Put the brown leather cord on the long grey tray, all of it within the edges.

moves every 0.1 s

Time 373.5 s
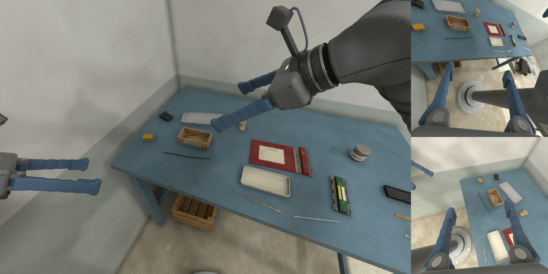C545 R511561332441566546550485585124e619564307 L430591305568563538568466435124e364614232

R500500500500500500460
R499503502500501500460
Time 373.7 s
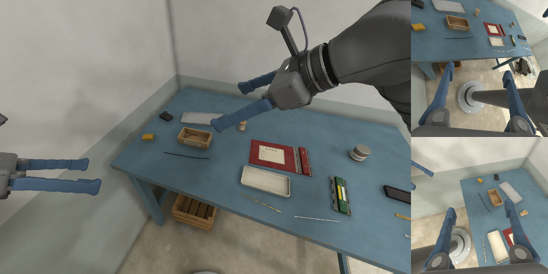C545 R511561332441566546550485585124e619564307 L430591305568563538568466435124e364614232

R497507506499503500460
R494514513498507500460
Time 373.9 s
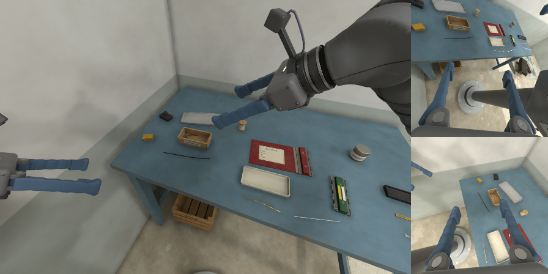C545 R510562333441566547551485585087e618565307 L430591305568563538568466435124e364614232

R491522521497512501460
R487531529497516501466
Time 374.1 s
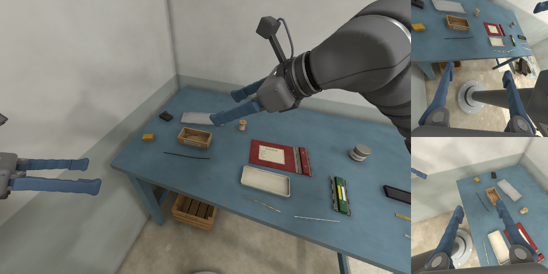C545 R509566337444567550557487581084e617565308 L430591305568563538568466435124e364614232

R484538535496520501500
R482542540496522501500
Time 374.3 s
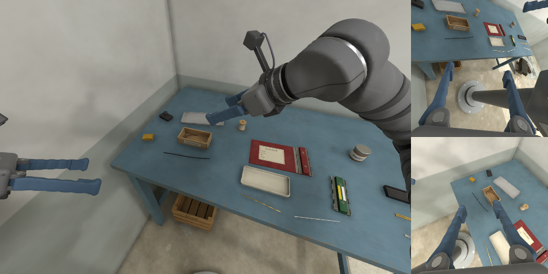C545 R506572343450568554566489574055e613567311 L430591305568563538568466435124e364614232

R481544542496524501500
R480545542496524501500e467500521
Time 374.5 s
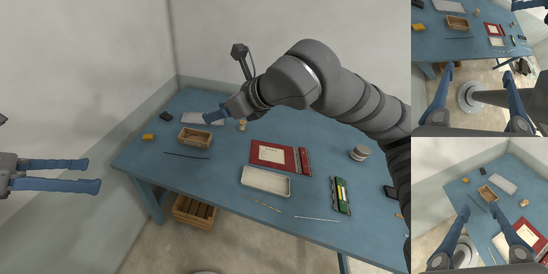C545 R503579350457569558575492565050e608569314 L430591305568563538568466435124e364614232

R480546542495524501500e468488521
R481546542495524501500e468478520
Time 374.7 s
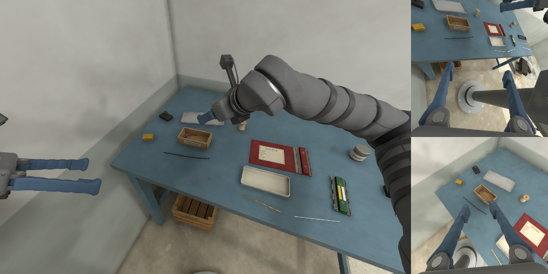C545 R499587357465571561583494555050e603568318 L430591305568563538568466435124e364614232

R482546542495524501500e464475520
R482546542496524501500e460475520
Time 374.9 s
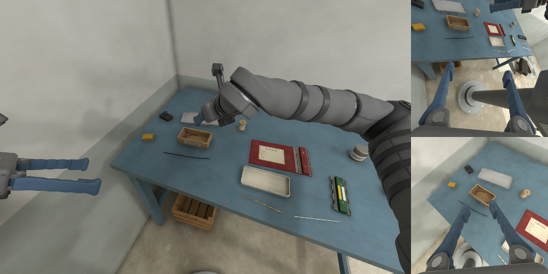C545 R496595364473573563590496543050e597564321 L430591305568563538568466435124e364614232

R481546542496524501500e455476519
R481545542496524501500e450477518
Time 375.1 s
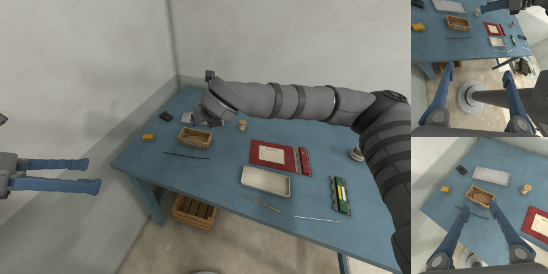C545 R493602371481574565595497530050e590560324 L430591305568563538568466435124e364614232

R481545542495524501500e445479516
R482545542495524501500e442482514
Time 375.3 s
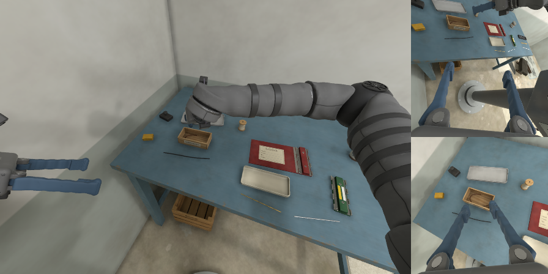C545 R489610377490576564599498517050e582557327 L430591305568563538568466435124e364614232

R482545542495524501500e438486511
R481545542496524501500e434490508
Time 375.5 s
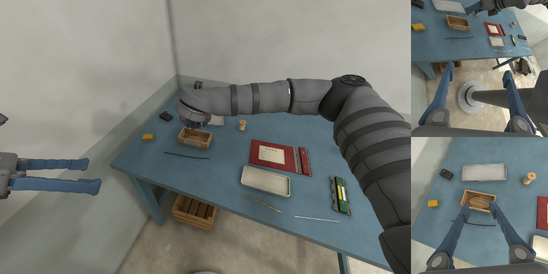C545 R487618384499578563600499503050e572554329 L430591305568563538568466435124e364614232

R481545541496524502500e430495504
R482542538496523502500e431501500
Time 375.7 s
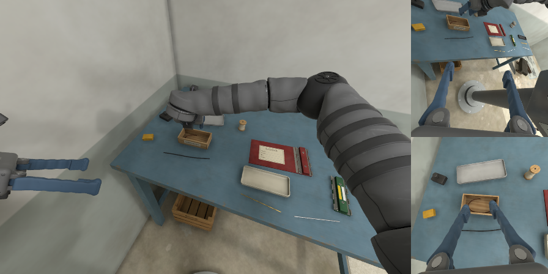C545 R483625391507580560599499490050e560553330 L430591305568563538568466435124e364614232

R483537535496520502500e437511497
R486529528497516501500
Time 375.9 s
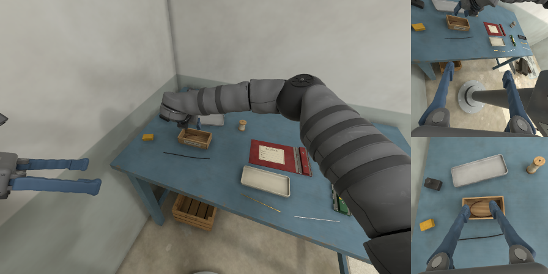C545 R481631397513581557598500478050e549554330 L430591305568563538568466435124e364614232

R489522521498512501500
R493514512
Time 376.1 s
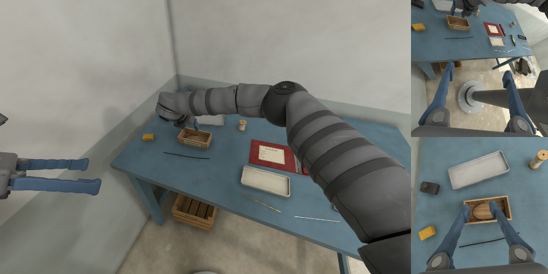C545 R479635400517582555596499472050e541557329 L430591305568563538568466435124e364614232

R497507506500504501500
hold
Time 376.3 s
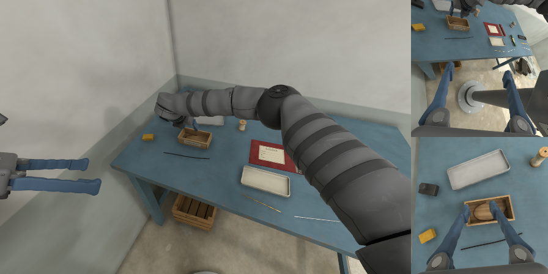C545 R479636401518582555595500470050e539559328 L430591305568563538568466435124e364614232

hold
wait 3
R500505501
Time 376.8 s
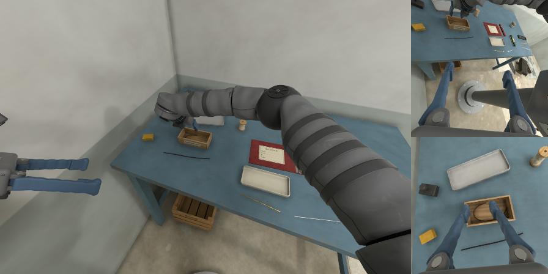C545 R479636401517582555595500470050e538559328 L430591305568563538568466435124e364614232

R500512503500499500500
R500522505
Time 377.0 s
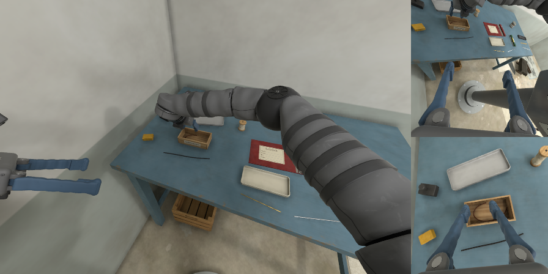C545 R479637401517582555595500470050e538560328 L430591305568563538568466435124e364614232

R500529506
R499532504
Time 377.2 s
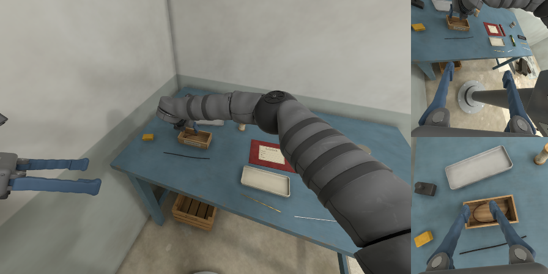C545 R479642402517582555595500470050e537563328 L430591305568563538568466435124e364614232

R497531503500499500500
R497526501
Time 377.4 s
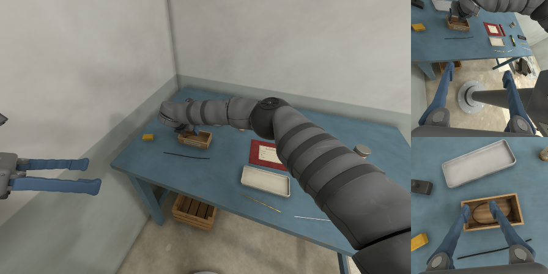C545 R478647403517582555595500470050e536567327 L430591305568563538568466435124e364614231

R498520501
R499515500
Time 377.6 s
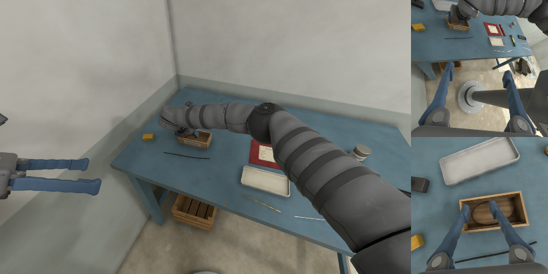C545 R478651403517582555596500471050e535570327 L430591305568563538568466435124e364614231

R500512500
hold
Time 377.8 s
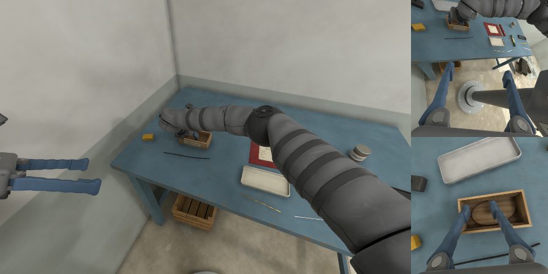C545 R478653403517582555596500471050e534571326 L430591305568563538568466435124e364614232

R500504500
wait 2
R500505500500500500490
R500506500500500500490
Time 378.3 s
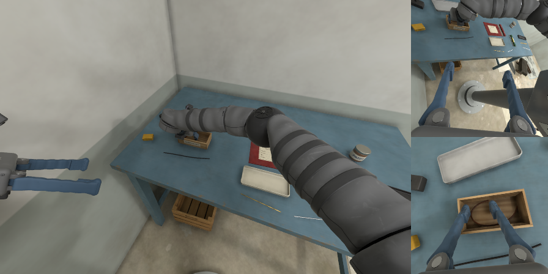C545 R478653403517582555596500471050e534572326 L430591305568563538568466435124e364614232

R500506500500500500490
hold
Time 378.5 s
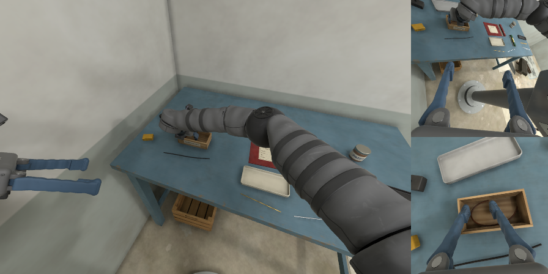C545 R478653403517582555596500471045e534572327 L430591305568563538568466435124e364614232

R500506499499500500490
R501506499499500500490
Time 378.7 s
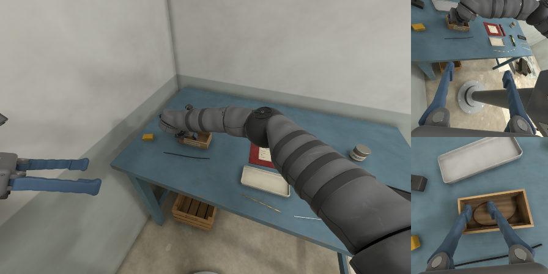C545 R478653404517582555596500471040e534572326 L430591305568563538568466435124e364614232

R501506499499500500490
R501506499499500500490
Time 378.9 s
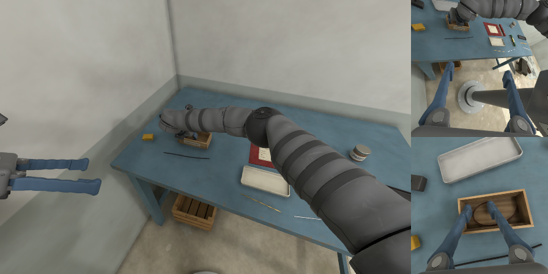C545 R478653404517582555596500471040e534572326 L430591305568563538568466435124e364614232

hold
R501506499499500500490
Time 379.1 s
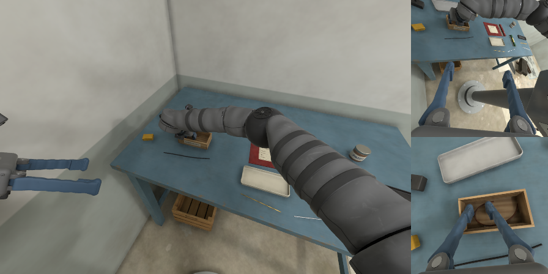C545 R477654403517582555596500471030e534572326 L430591305568563538568466435124e364614232

R501506499500500500490
R501505499500501500490
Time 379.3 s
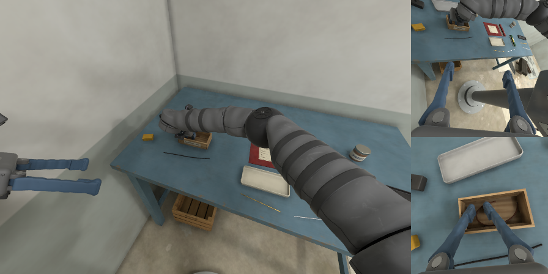C545 R477654403517582555596500471021e534572326 L430591305568563538568466435124e364614232

R501505499500501500490
R501505499499500500490
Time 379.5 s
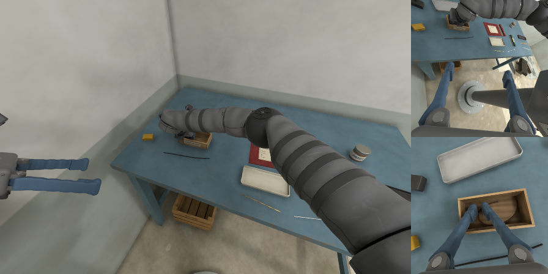C545 R477654403517582555596500471011e533572326 L430591305568563538568466435124e364614232

R501504500499500500489
hold
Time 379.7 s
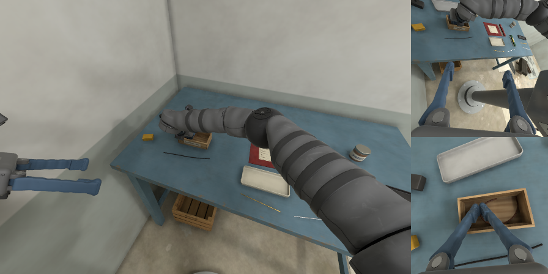C545 R478654403517582555596500471000e534572326 L430591305568563538568466435124e364614232

R501503500
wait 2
R500498500
R499493501
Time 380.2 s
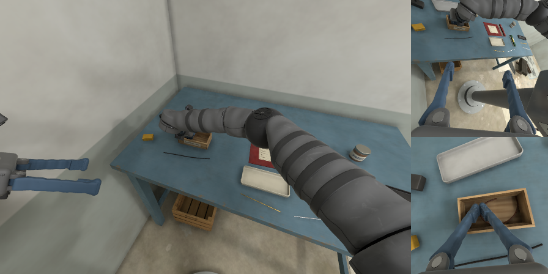C545 R478654403517582555596500471000e534572326 L430591305568563538568466435124e364614232

R497482501
R497471501
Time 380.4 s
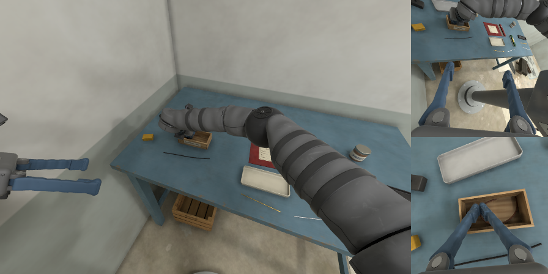C545 R477653403517582555596500471000e533571326 L430591305568563538568466435124e364614231

R498459502500499500500
R502450502500497500500
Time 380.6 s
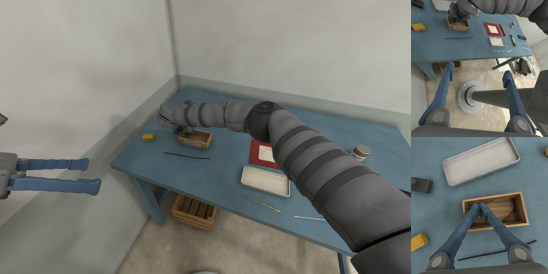C545 R477646403517582555596500471000e534567327 L430591305568563538568466435124e365614232

R505443502500495500500
R508439502500493500500
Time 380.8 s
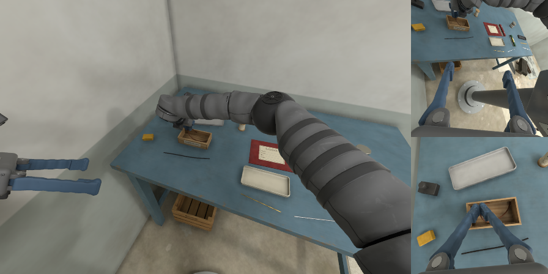C545 R477637404515582555596500473000e537561328 L430591305568563538568466435124e365614231

R510436504500492500500
R510437506500491500500
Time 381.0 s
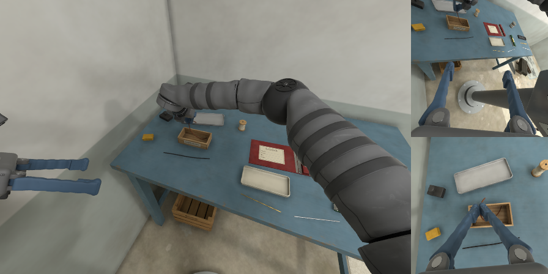C545 R478630404513582556597500476000e542554329 L430591305568563538568466435124e365614231

R512442513500488500500
R512451522500485500500
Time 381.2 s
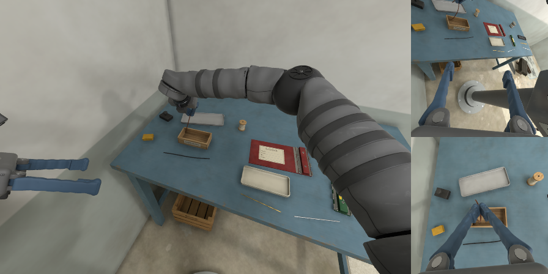C545 R480617406509582557599500484000e547548329 L430591305568563538568466435124e365614231

R513471537500481500500
R512492549501479500500
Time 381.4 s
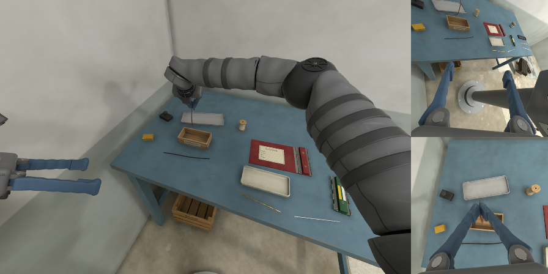C545 R482610411504582558600500494000e551546329 L430591305568563538568466435124e364614232

R511508555501478500500
R510514555501479501500
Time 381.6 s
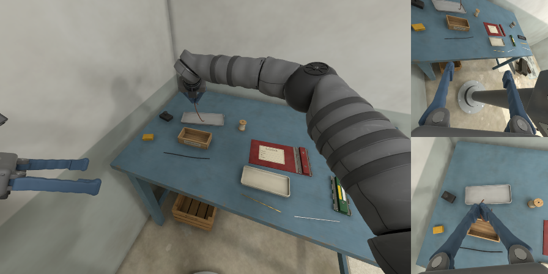C545 R484610420497582557600500506000e551549330 L430591305568563538568466435124e364614232

R509514548501481501500
R507513539502485501500
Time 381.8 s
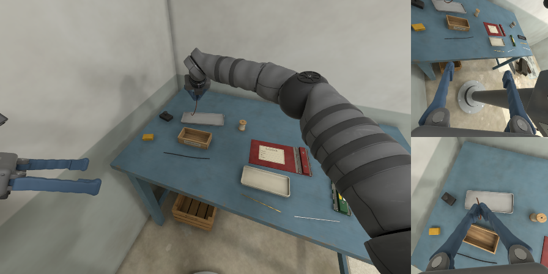C545 R486613428490582556598500517000e549554330 L430591305568563538568466435124e364614232

R506510529502489500500
R503507520502492500500
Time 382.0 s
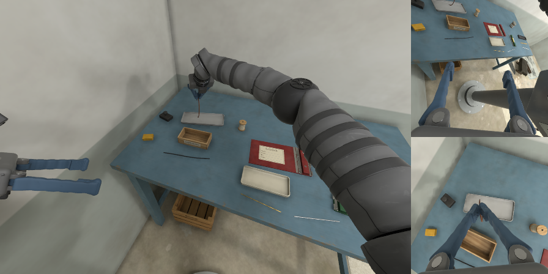C545 R487614433485582556597501525000e546557330 L430591305568563538568466435124e364614231

R502505512
hold
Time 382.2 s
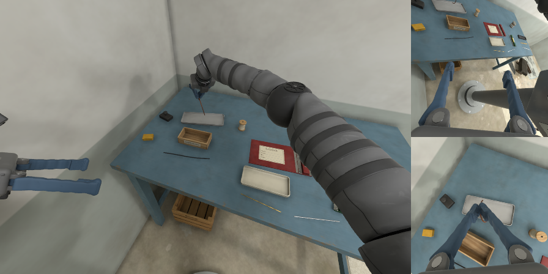C545 R487615436483581556596500528000e544558329 L430591305568563538568466435124e364614232

hold
hold
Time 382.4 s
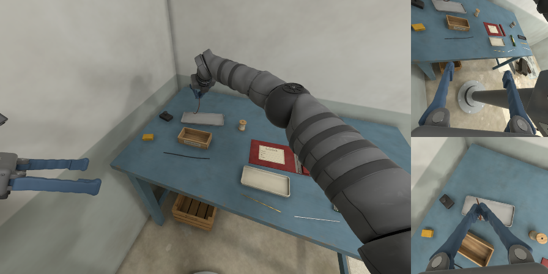C545 R488616436483581556596500528000e543559329 L430591305568563538568466435124e364614232

hold
hold
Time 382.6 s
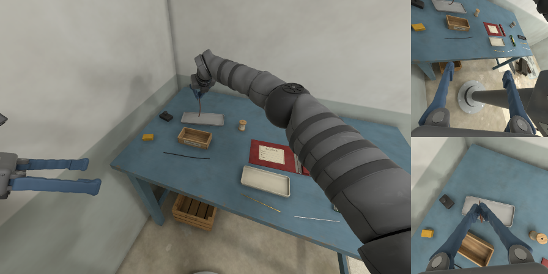C545 R488616436483581556596500528000e544559329 L430591305568563538568466435124e364614232

hold
hold
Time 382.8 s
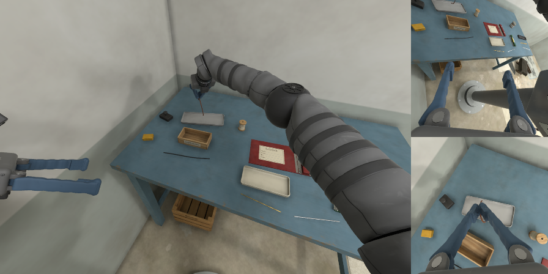C545 R488616436483581556596500528000e544559329 L430591305568563538568466435124e364614232

hold
hold
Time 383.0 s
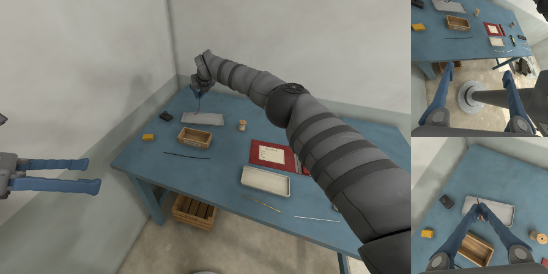C545 R488616436483581556596500528000e544559329 L430591305568563538568466435124e364614232

hold
hold
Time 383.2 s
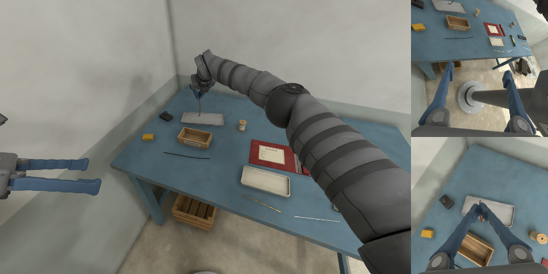C545 R488616436483581556596500528000e544559329 L430591305568563538568466435124e364614232

hold
hold
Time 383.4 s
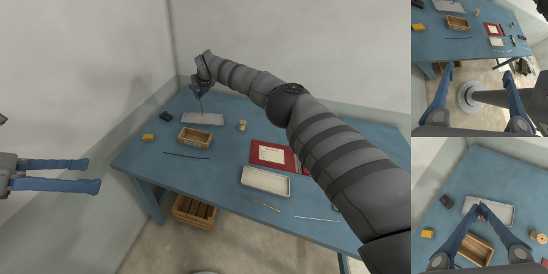C545 R488616436483581556596500528000e544559329 L430591305568563538568466435124e364614232

hold
hold
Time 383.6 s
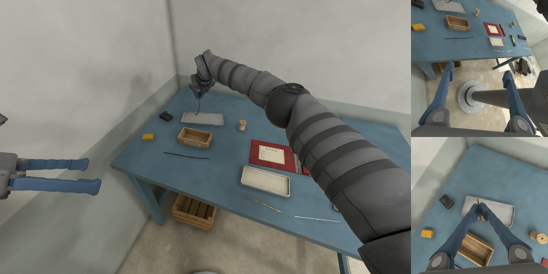C545 R488616436483581556596500528000e544559329 L430591305568563538568466435124e364614232

hold
hold
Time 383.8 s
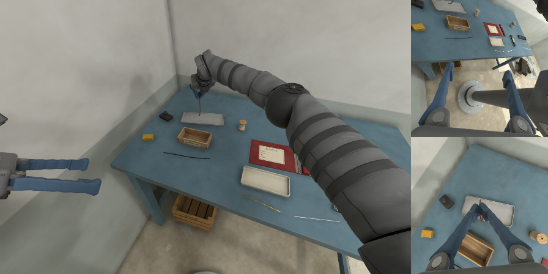C545 R488616436483581556596500528000e544559329 L430591305568563538568466435124e364614232

hold
hold
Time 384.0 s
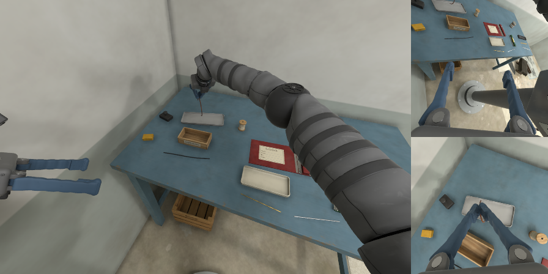C545 R488616436483581556596500528000e544559329 L430591305568563538568466435124e364614232

hold
hold
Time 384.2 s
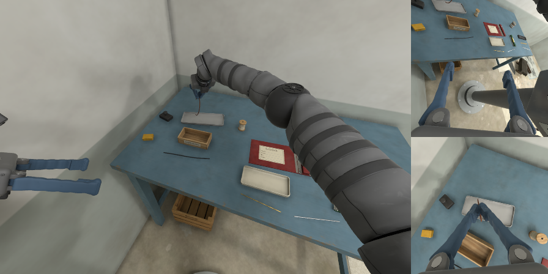C545 R488616436483581556596500528000e544559329 L430591305568563538568466435124e364614232

hold
hold
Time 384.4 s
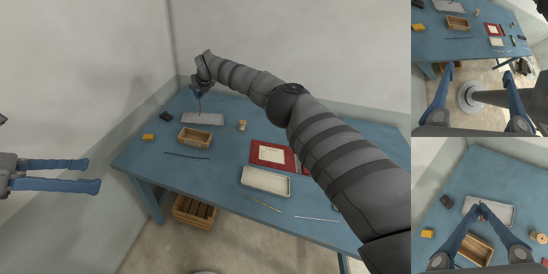C545 R488616436483581556596500528000e544559329 L430591305568563538568466435124e364614232

hold
hold
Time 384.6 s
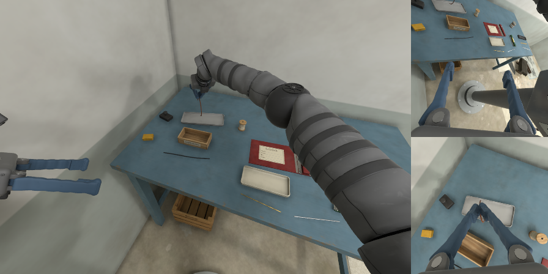C545 R488616436483581556596500528000e544559329 L430591305568563538568466435124e364614232

hold
hold
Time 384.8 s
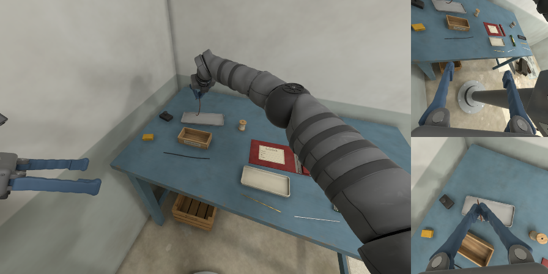C545 R488616436483581556596500528000e544559329 L430591305568563538568466435124e364614232

hold
hold
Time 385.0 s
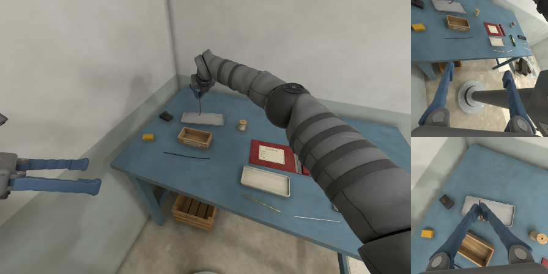C545 R488616436483581556596500528000e544559329 L430591305568563538568466435124e364614232

hold
hold
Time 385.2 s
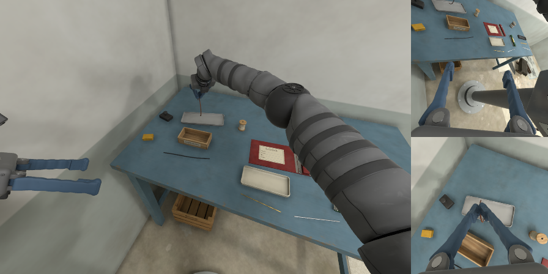C545 R488616436483581556596500528000e544559329 L430591305568563538568466435124e364614232

hold
hold
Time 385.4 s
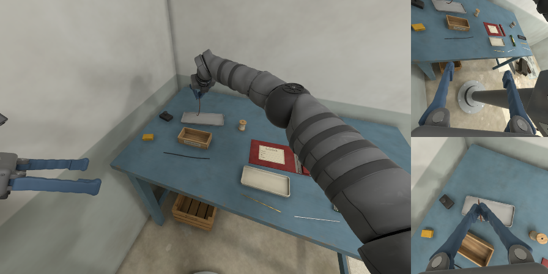C545 R488616436483581556596500528000e544559329 L430591305568563538568466435124e364614232

hold
hold
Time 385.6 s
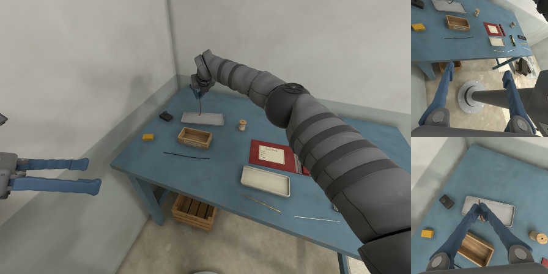C545 R488616436483581556596500528000e544559329 L430591305568563538568466435124e364614232

hold
hold
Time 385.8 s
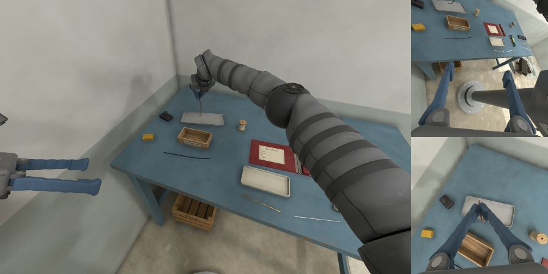C545 R488616436483581556596500528000e544559329 L430591305568563538568466435124e364614232

hold
hold
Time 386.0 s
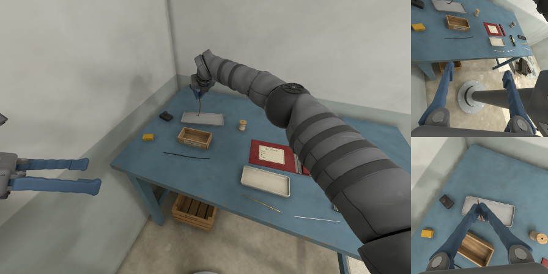C545 R488616436483581556596500528000e544559329 L430591305568563538568466435124e364614232

hold
hold
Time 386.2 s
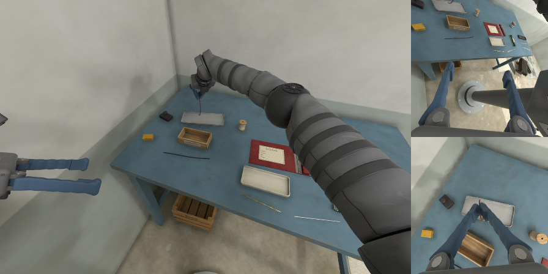C545 R488616436483581556596500528000e544559329 L430591305568563538568466435124e364614232

hold
hold
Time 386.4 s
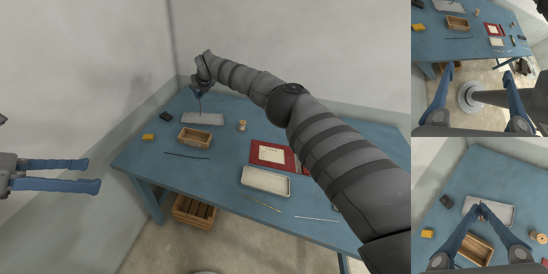C545 R488616436483581556596500528000e544559329 L430591305568563538568466435124e364614232

hold
hold
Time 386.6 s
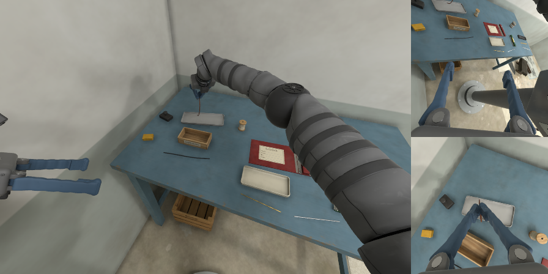C545 R488616436483581556596500528000e544559329 L430591305568563538568466435124e364614232

hold
hold
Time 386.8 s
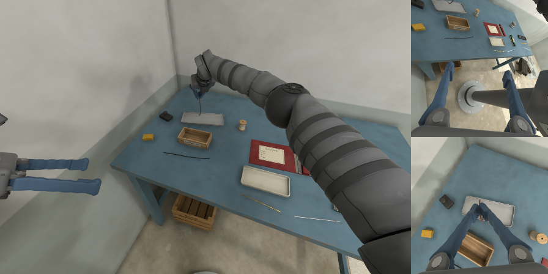C545 R488616436483581556596500528000e544559329 L430591305568563538568466435124e364614232

hold
hold
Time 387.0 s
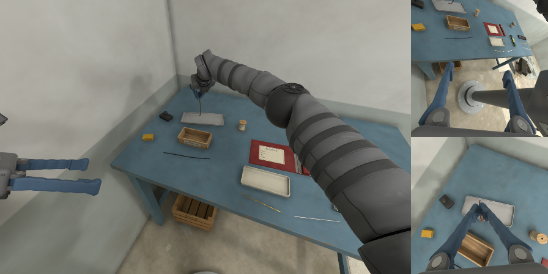C545 R488616436483581556596500528000e544559329 L430591305568563538568466435124e364614232

hold
hold
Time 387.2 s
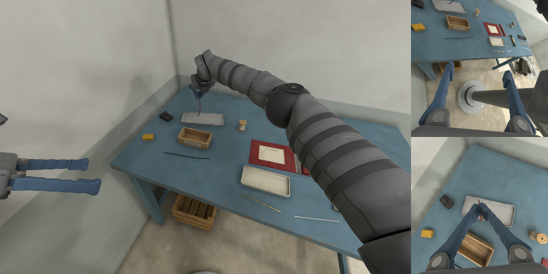C545 R488616436483581556596500528000e544559329 L430591305568563538568466435124e364614232

hold
hold
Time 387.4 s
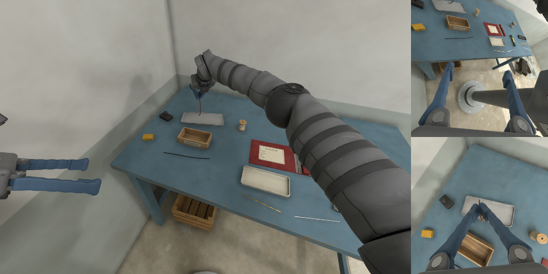C545 R488616436483581556596500528000e544559329 L430591305568563538568466435124e364614232

hold
hold
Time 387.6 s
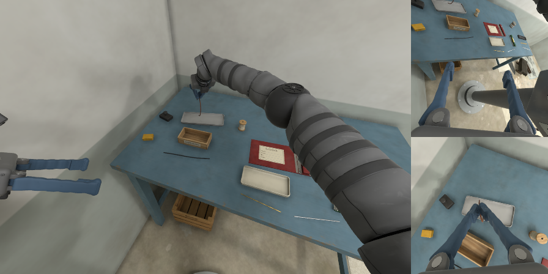C545 R488616436483581556596500528000e544559329 L430591305568563538568466435124e364614232

hold
hold
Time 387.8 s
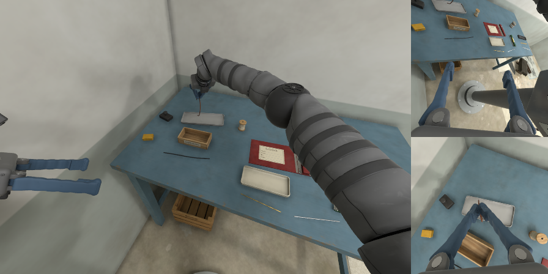C545 R488616436483581556596500528000e544559329 L430591305568563538568466435124e364614232

hold
hold
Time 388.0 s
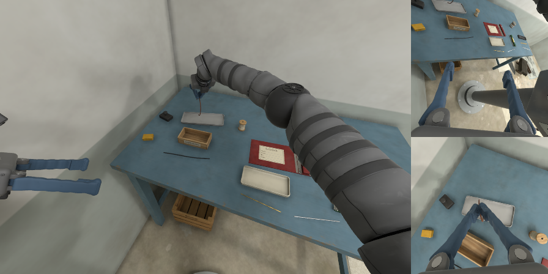C545 R488616436483581556596500528000e544559329 L430591305568563538568466435124e364614232

hold
hold
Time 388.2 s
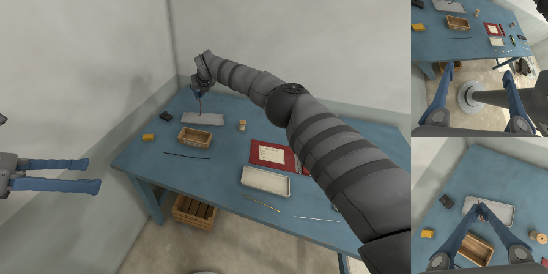C545 R488616436483581556596500528000e544559329 L430591305568563538568466435124e364614232

hold
hold
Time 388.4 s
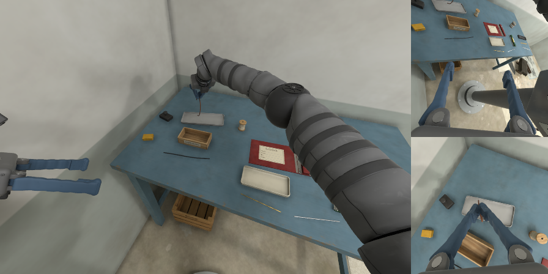C545 R488616436483581556596500528000e544559329 L430591305568563538568466435124e364614232

hold
hold
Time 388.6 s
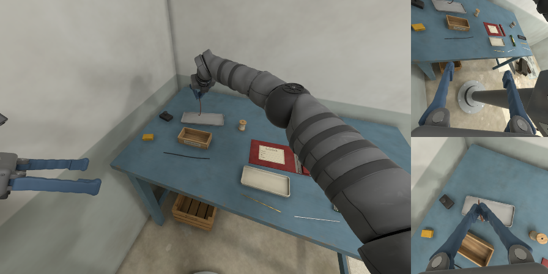C545 R488616436483581556596500528000e544559329 L430591305568563538568466435124e364614232

hold
hold
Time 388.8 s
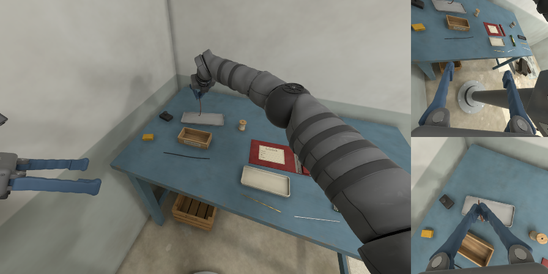C545 R488616436483581556596500528000e544559329 L430591305568563538568466435124e364614232

hold
hold
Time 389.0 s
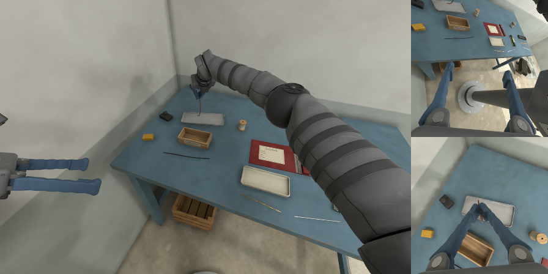C545 R488616436483581556596500528000e544559329 L430591305568563538568466435124e364614232

hold
hold
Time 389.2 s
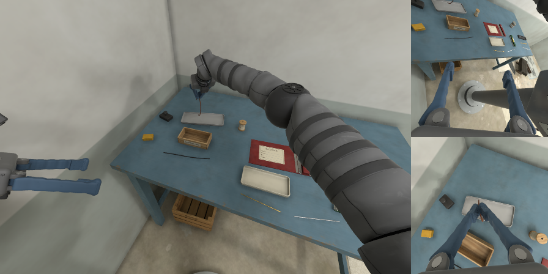C545 R488616436483581556596500528000e544559329 L430591305568563538568466435124e364614232

hold
hold
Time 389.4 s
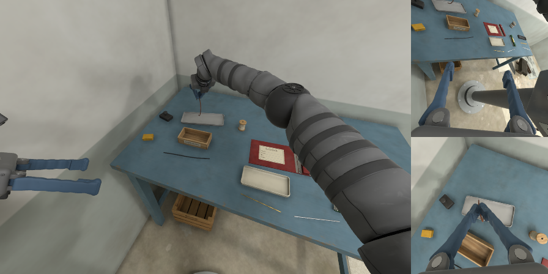C545 R488616436483581556596500528000e544559329 L430591305568563538568466435124e364614232

hold
hold
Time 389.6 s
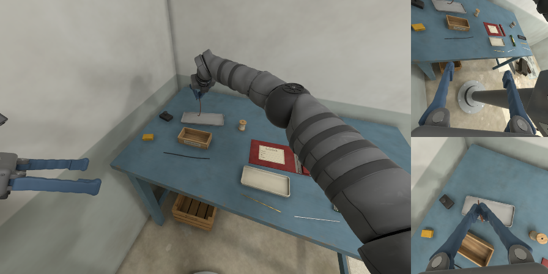C545 R488616436483581556596500528000e544559329 L430591305568563538568466435124e364614232

R500506501500499500500
R500512502
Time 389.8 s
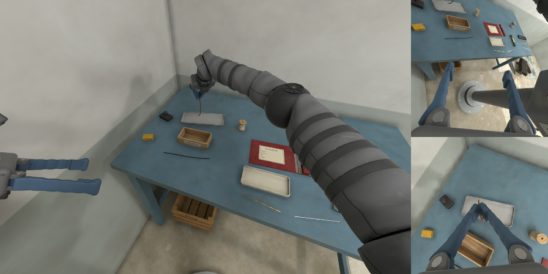C545 R488616437483581556596500528000e544559329 L430591305568563538568466435124e364614232

R501523503500498501500
R504530504501497501500
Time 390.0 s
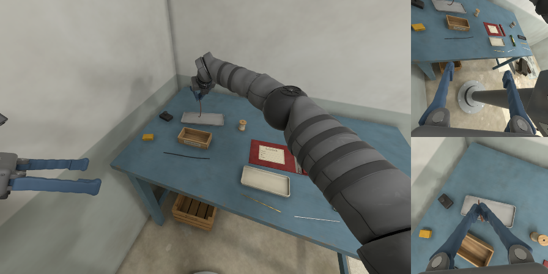C545 R488619437483581556596500529000e543561329 L430591305568563538568466435124e364614232

R511534505502498501500
R520533506503499501500
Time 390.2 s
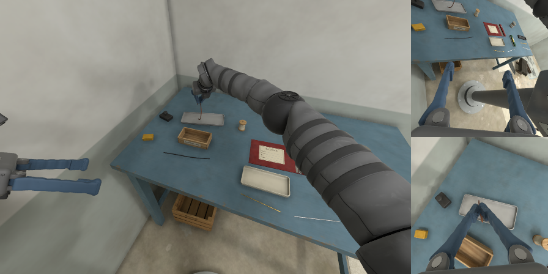C545 R488623437481581556595501531000e543564329 L430591305568563538568466435124e364614232

R527531506503500501500
R531530506503500501500
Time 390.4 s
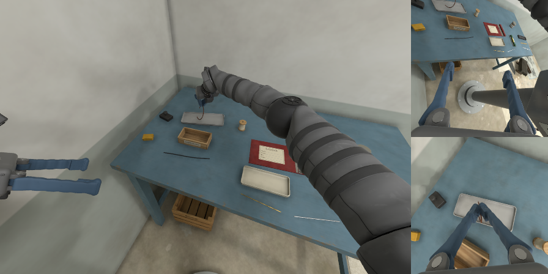C545 R493630439481579558595501531000e547567329 L430591305568563538568466435124e365614232

R530532506503500500500
R527533506503500500500
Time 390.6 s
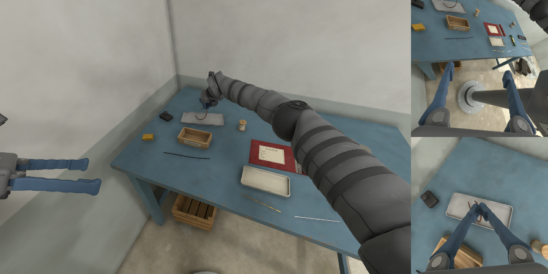C545 R498635440480578559595500531000e551571329 L430591305568563538568466435124e364614231

R523535505
R518534504502500501500
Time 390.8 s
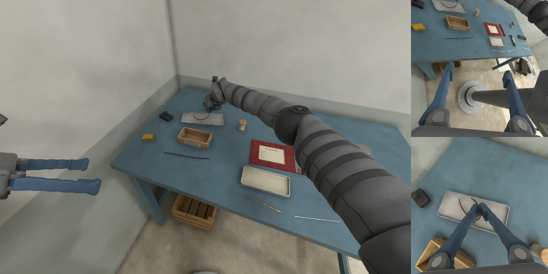C545 R502641441481578560595500531000e553574329 L430591305568563538568466435124e364614231

R512530503
R508526502
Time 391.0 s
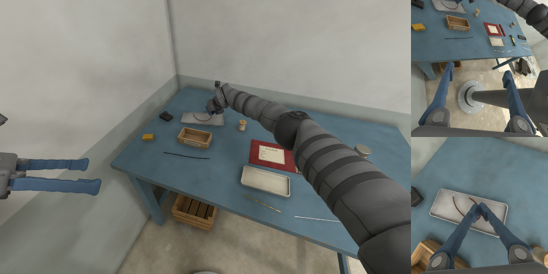C545 R505646441480577561595500531000e553577328 L430591305568563538568466435124e364614231

R505521502501500500500
R503518501
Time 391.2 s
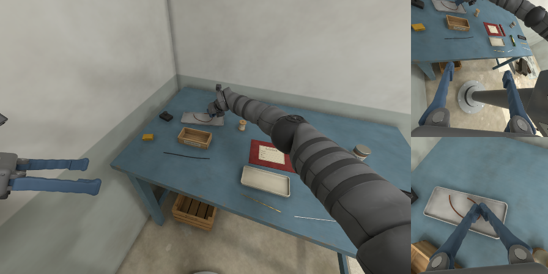C545 R506650441480577561595500531000e552580328 L430591305568563538568466435124e364614232

R502511501
hold
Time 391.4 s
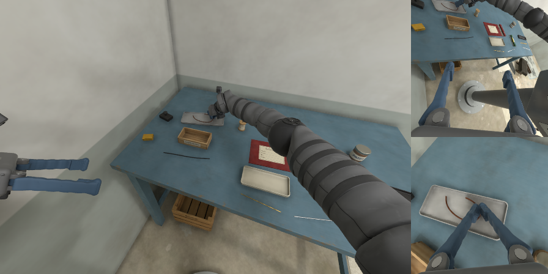C545 R506652442480577561595500531000e550581327 L430591305568563538568466435124e364614231

hold
R500500500
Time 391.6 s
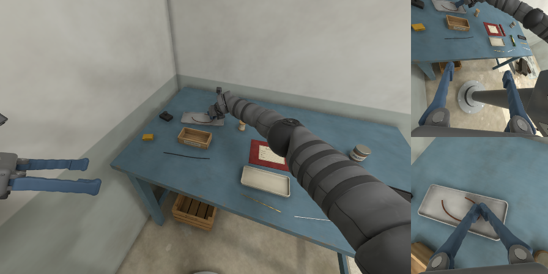C545 R506653442480576561595500531000e550582327 L430591305568563538568466435124e364614232

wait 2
R500500500500500500540
R500500500500500500540
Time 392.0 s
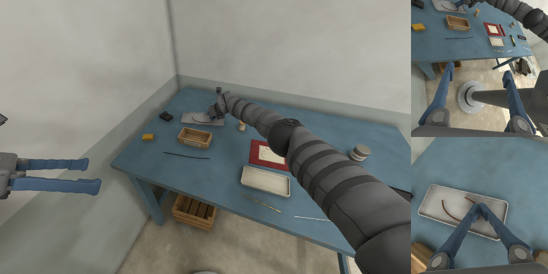C545 R506653442480576561595500531000e550581327 L430591305568563538568466435124e364614232

R500500500500500500540
R500500500500500500540
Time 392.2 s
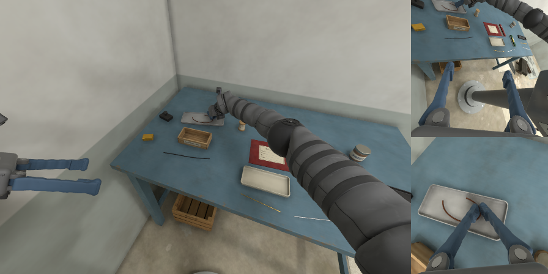C545 R506653442480576561595500531011e550581327 L430591305568563538568466435124e364614232

R500500500500500500540
R500500500500500500520
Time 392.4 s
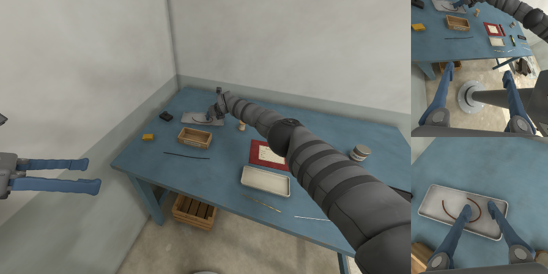C545 R506653442480576561595500531044e550581327 L430591305568563538568466435124e364614232

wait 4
R500497500
R500491499
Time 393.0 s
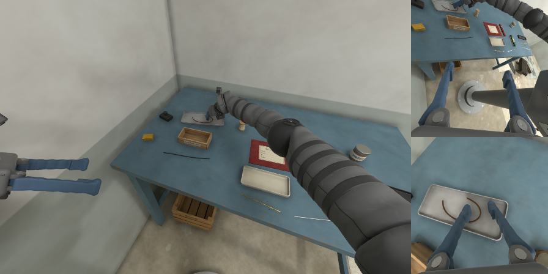C545 R506653442480576561595500531044e550581327 L430591305568563538568466435124e364614232

R501481497
R503471493
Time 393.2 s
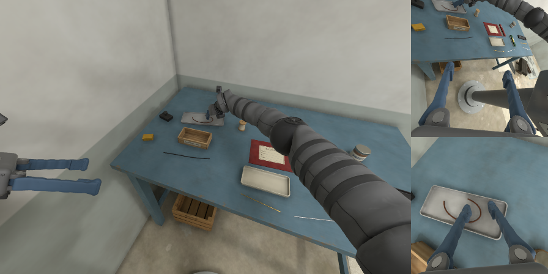C545 R506650441480576561595500531044e553580328 L430591305568563538568466435124e365614231

R505460486
R507452478
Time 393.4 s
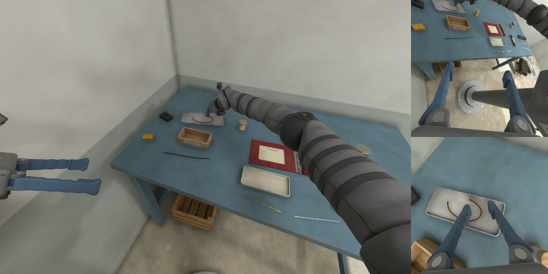C545 R507644440480576562595500531044e559576329 L430591305568563538568466435124e365614231

R509450473
R509453472
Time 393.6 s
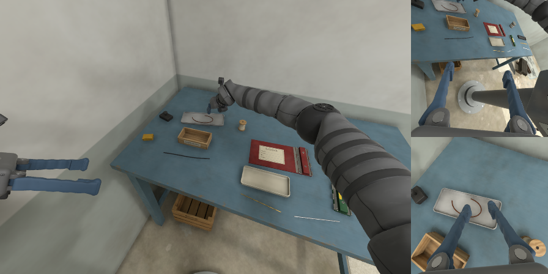C545 R508636436480576562595500531044e569570329 L430591305568563538568466435124e365614231

R507461476
R505471482
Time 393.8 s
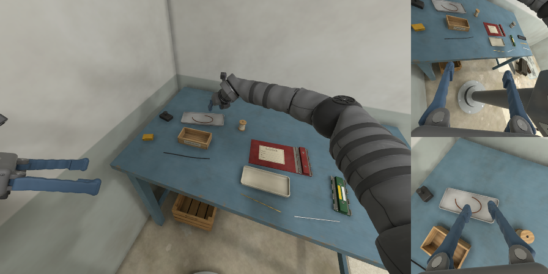C545 R509629431480576562595500531044e576565328 L430591305568563538568466435124e365614231

R503482489
R501491494
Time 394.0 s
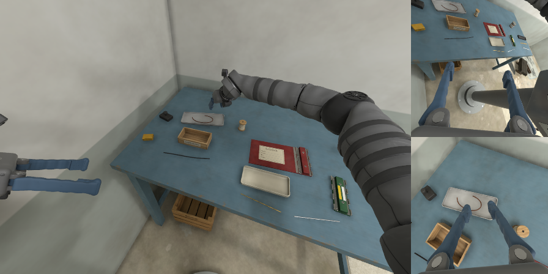C545 R510625429480576562595500531044e579562328 L430591305568563538568466435124e365614232

R501496498
hold
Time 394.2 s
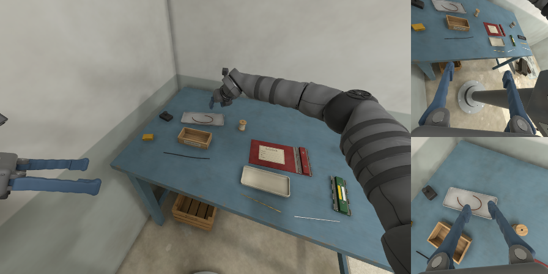C545 R510624429480576562595500531044e579562328 L430591305568563538568466435124e364614232

hold
hold
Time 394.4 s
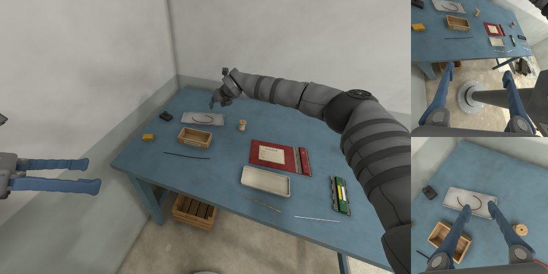C545 R510624429480576561595500531044e579562328 L430591305568563538568466435124e364614231

hold
hold
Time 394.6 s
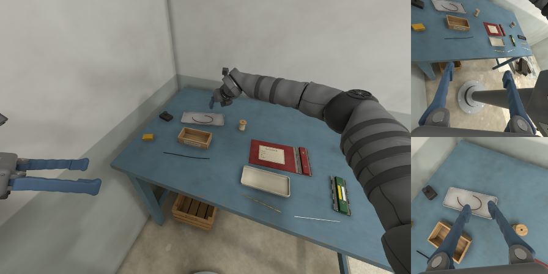C545 R510624429480576561595500531044e579562328 L430591305568563538568466435124e364614232

hold
hold
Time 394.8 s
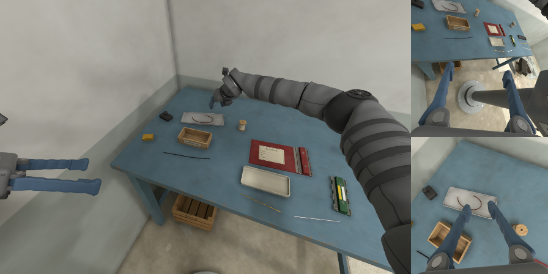C545 R510624429480576561595500531044e579562328 L430591305568563538568466435124e364614232

hold
hold
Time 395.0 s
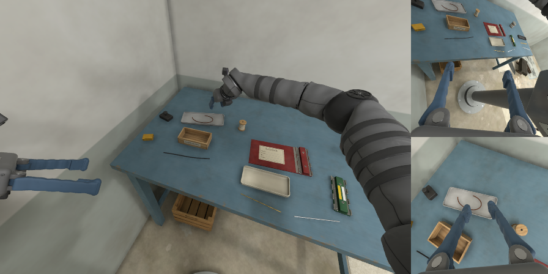C545 R510624429480576561595500531044e579562328 L430591305568563538568466435124e364614232

done
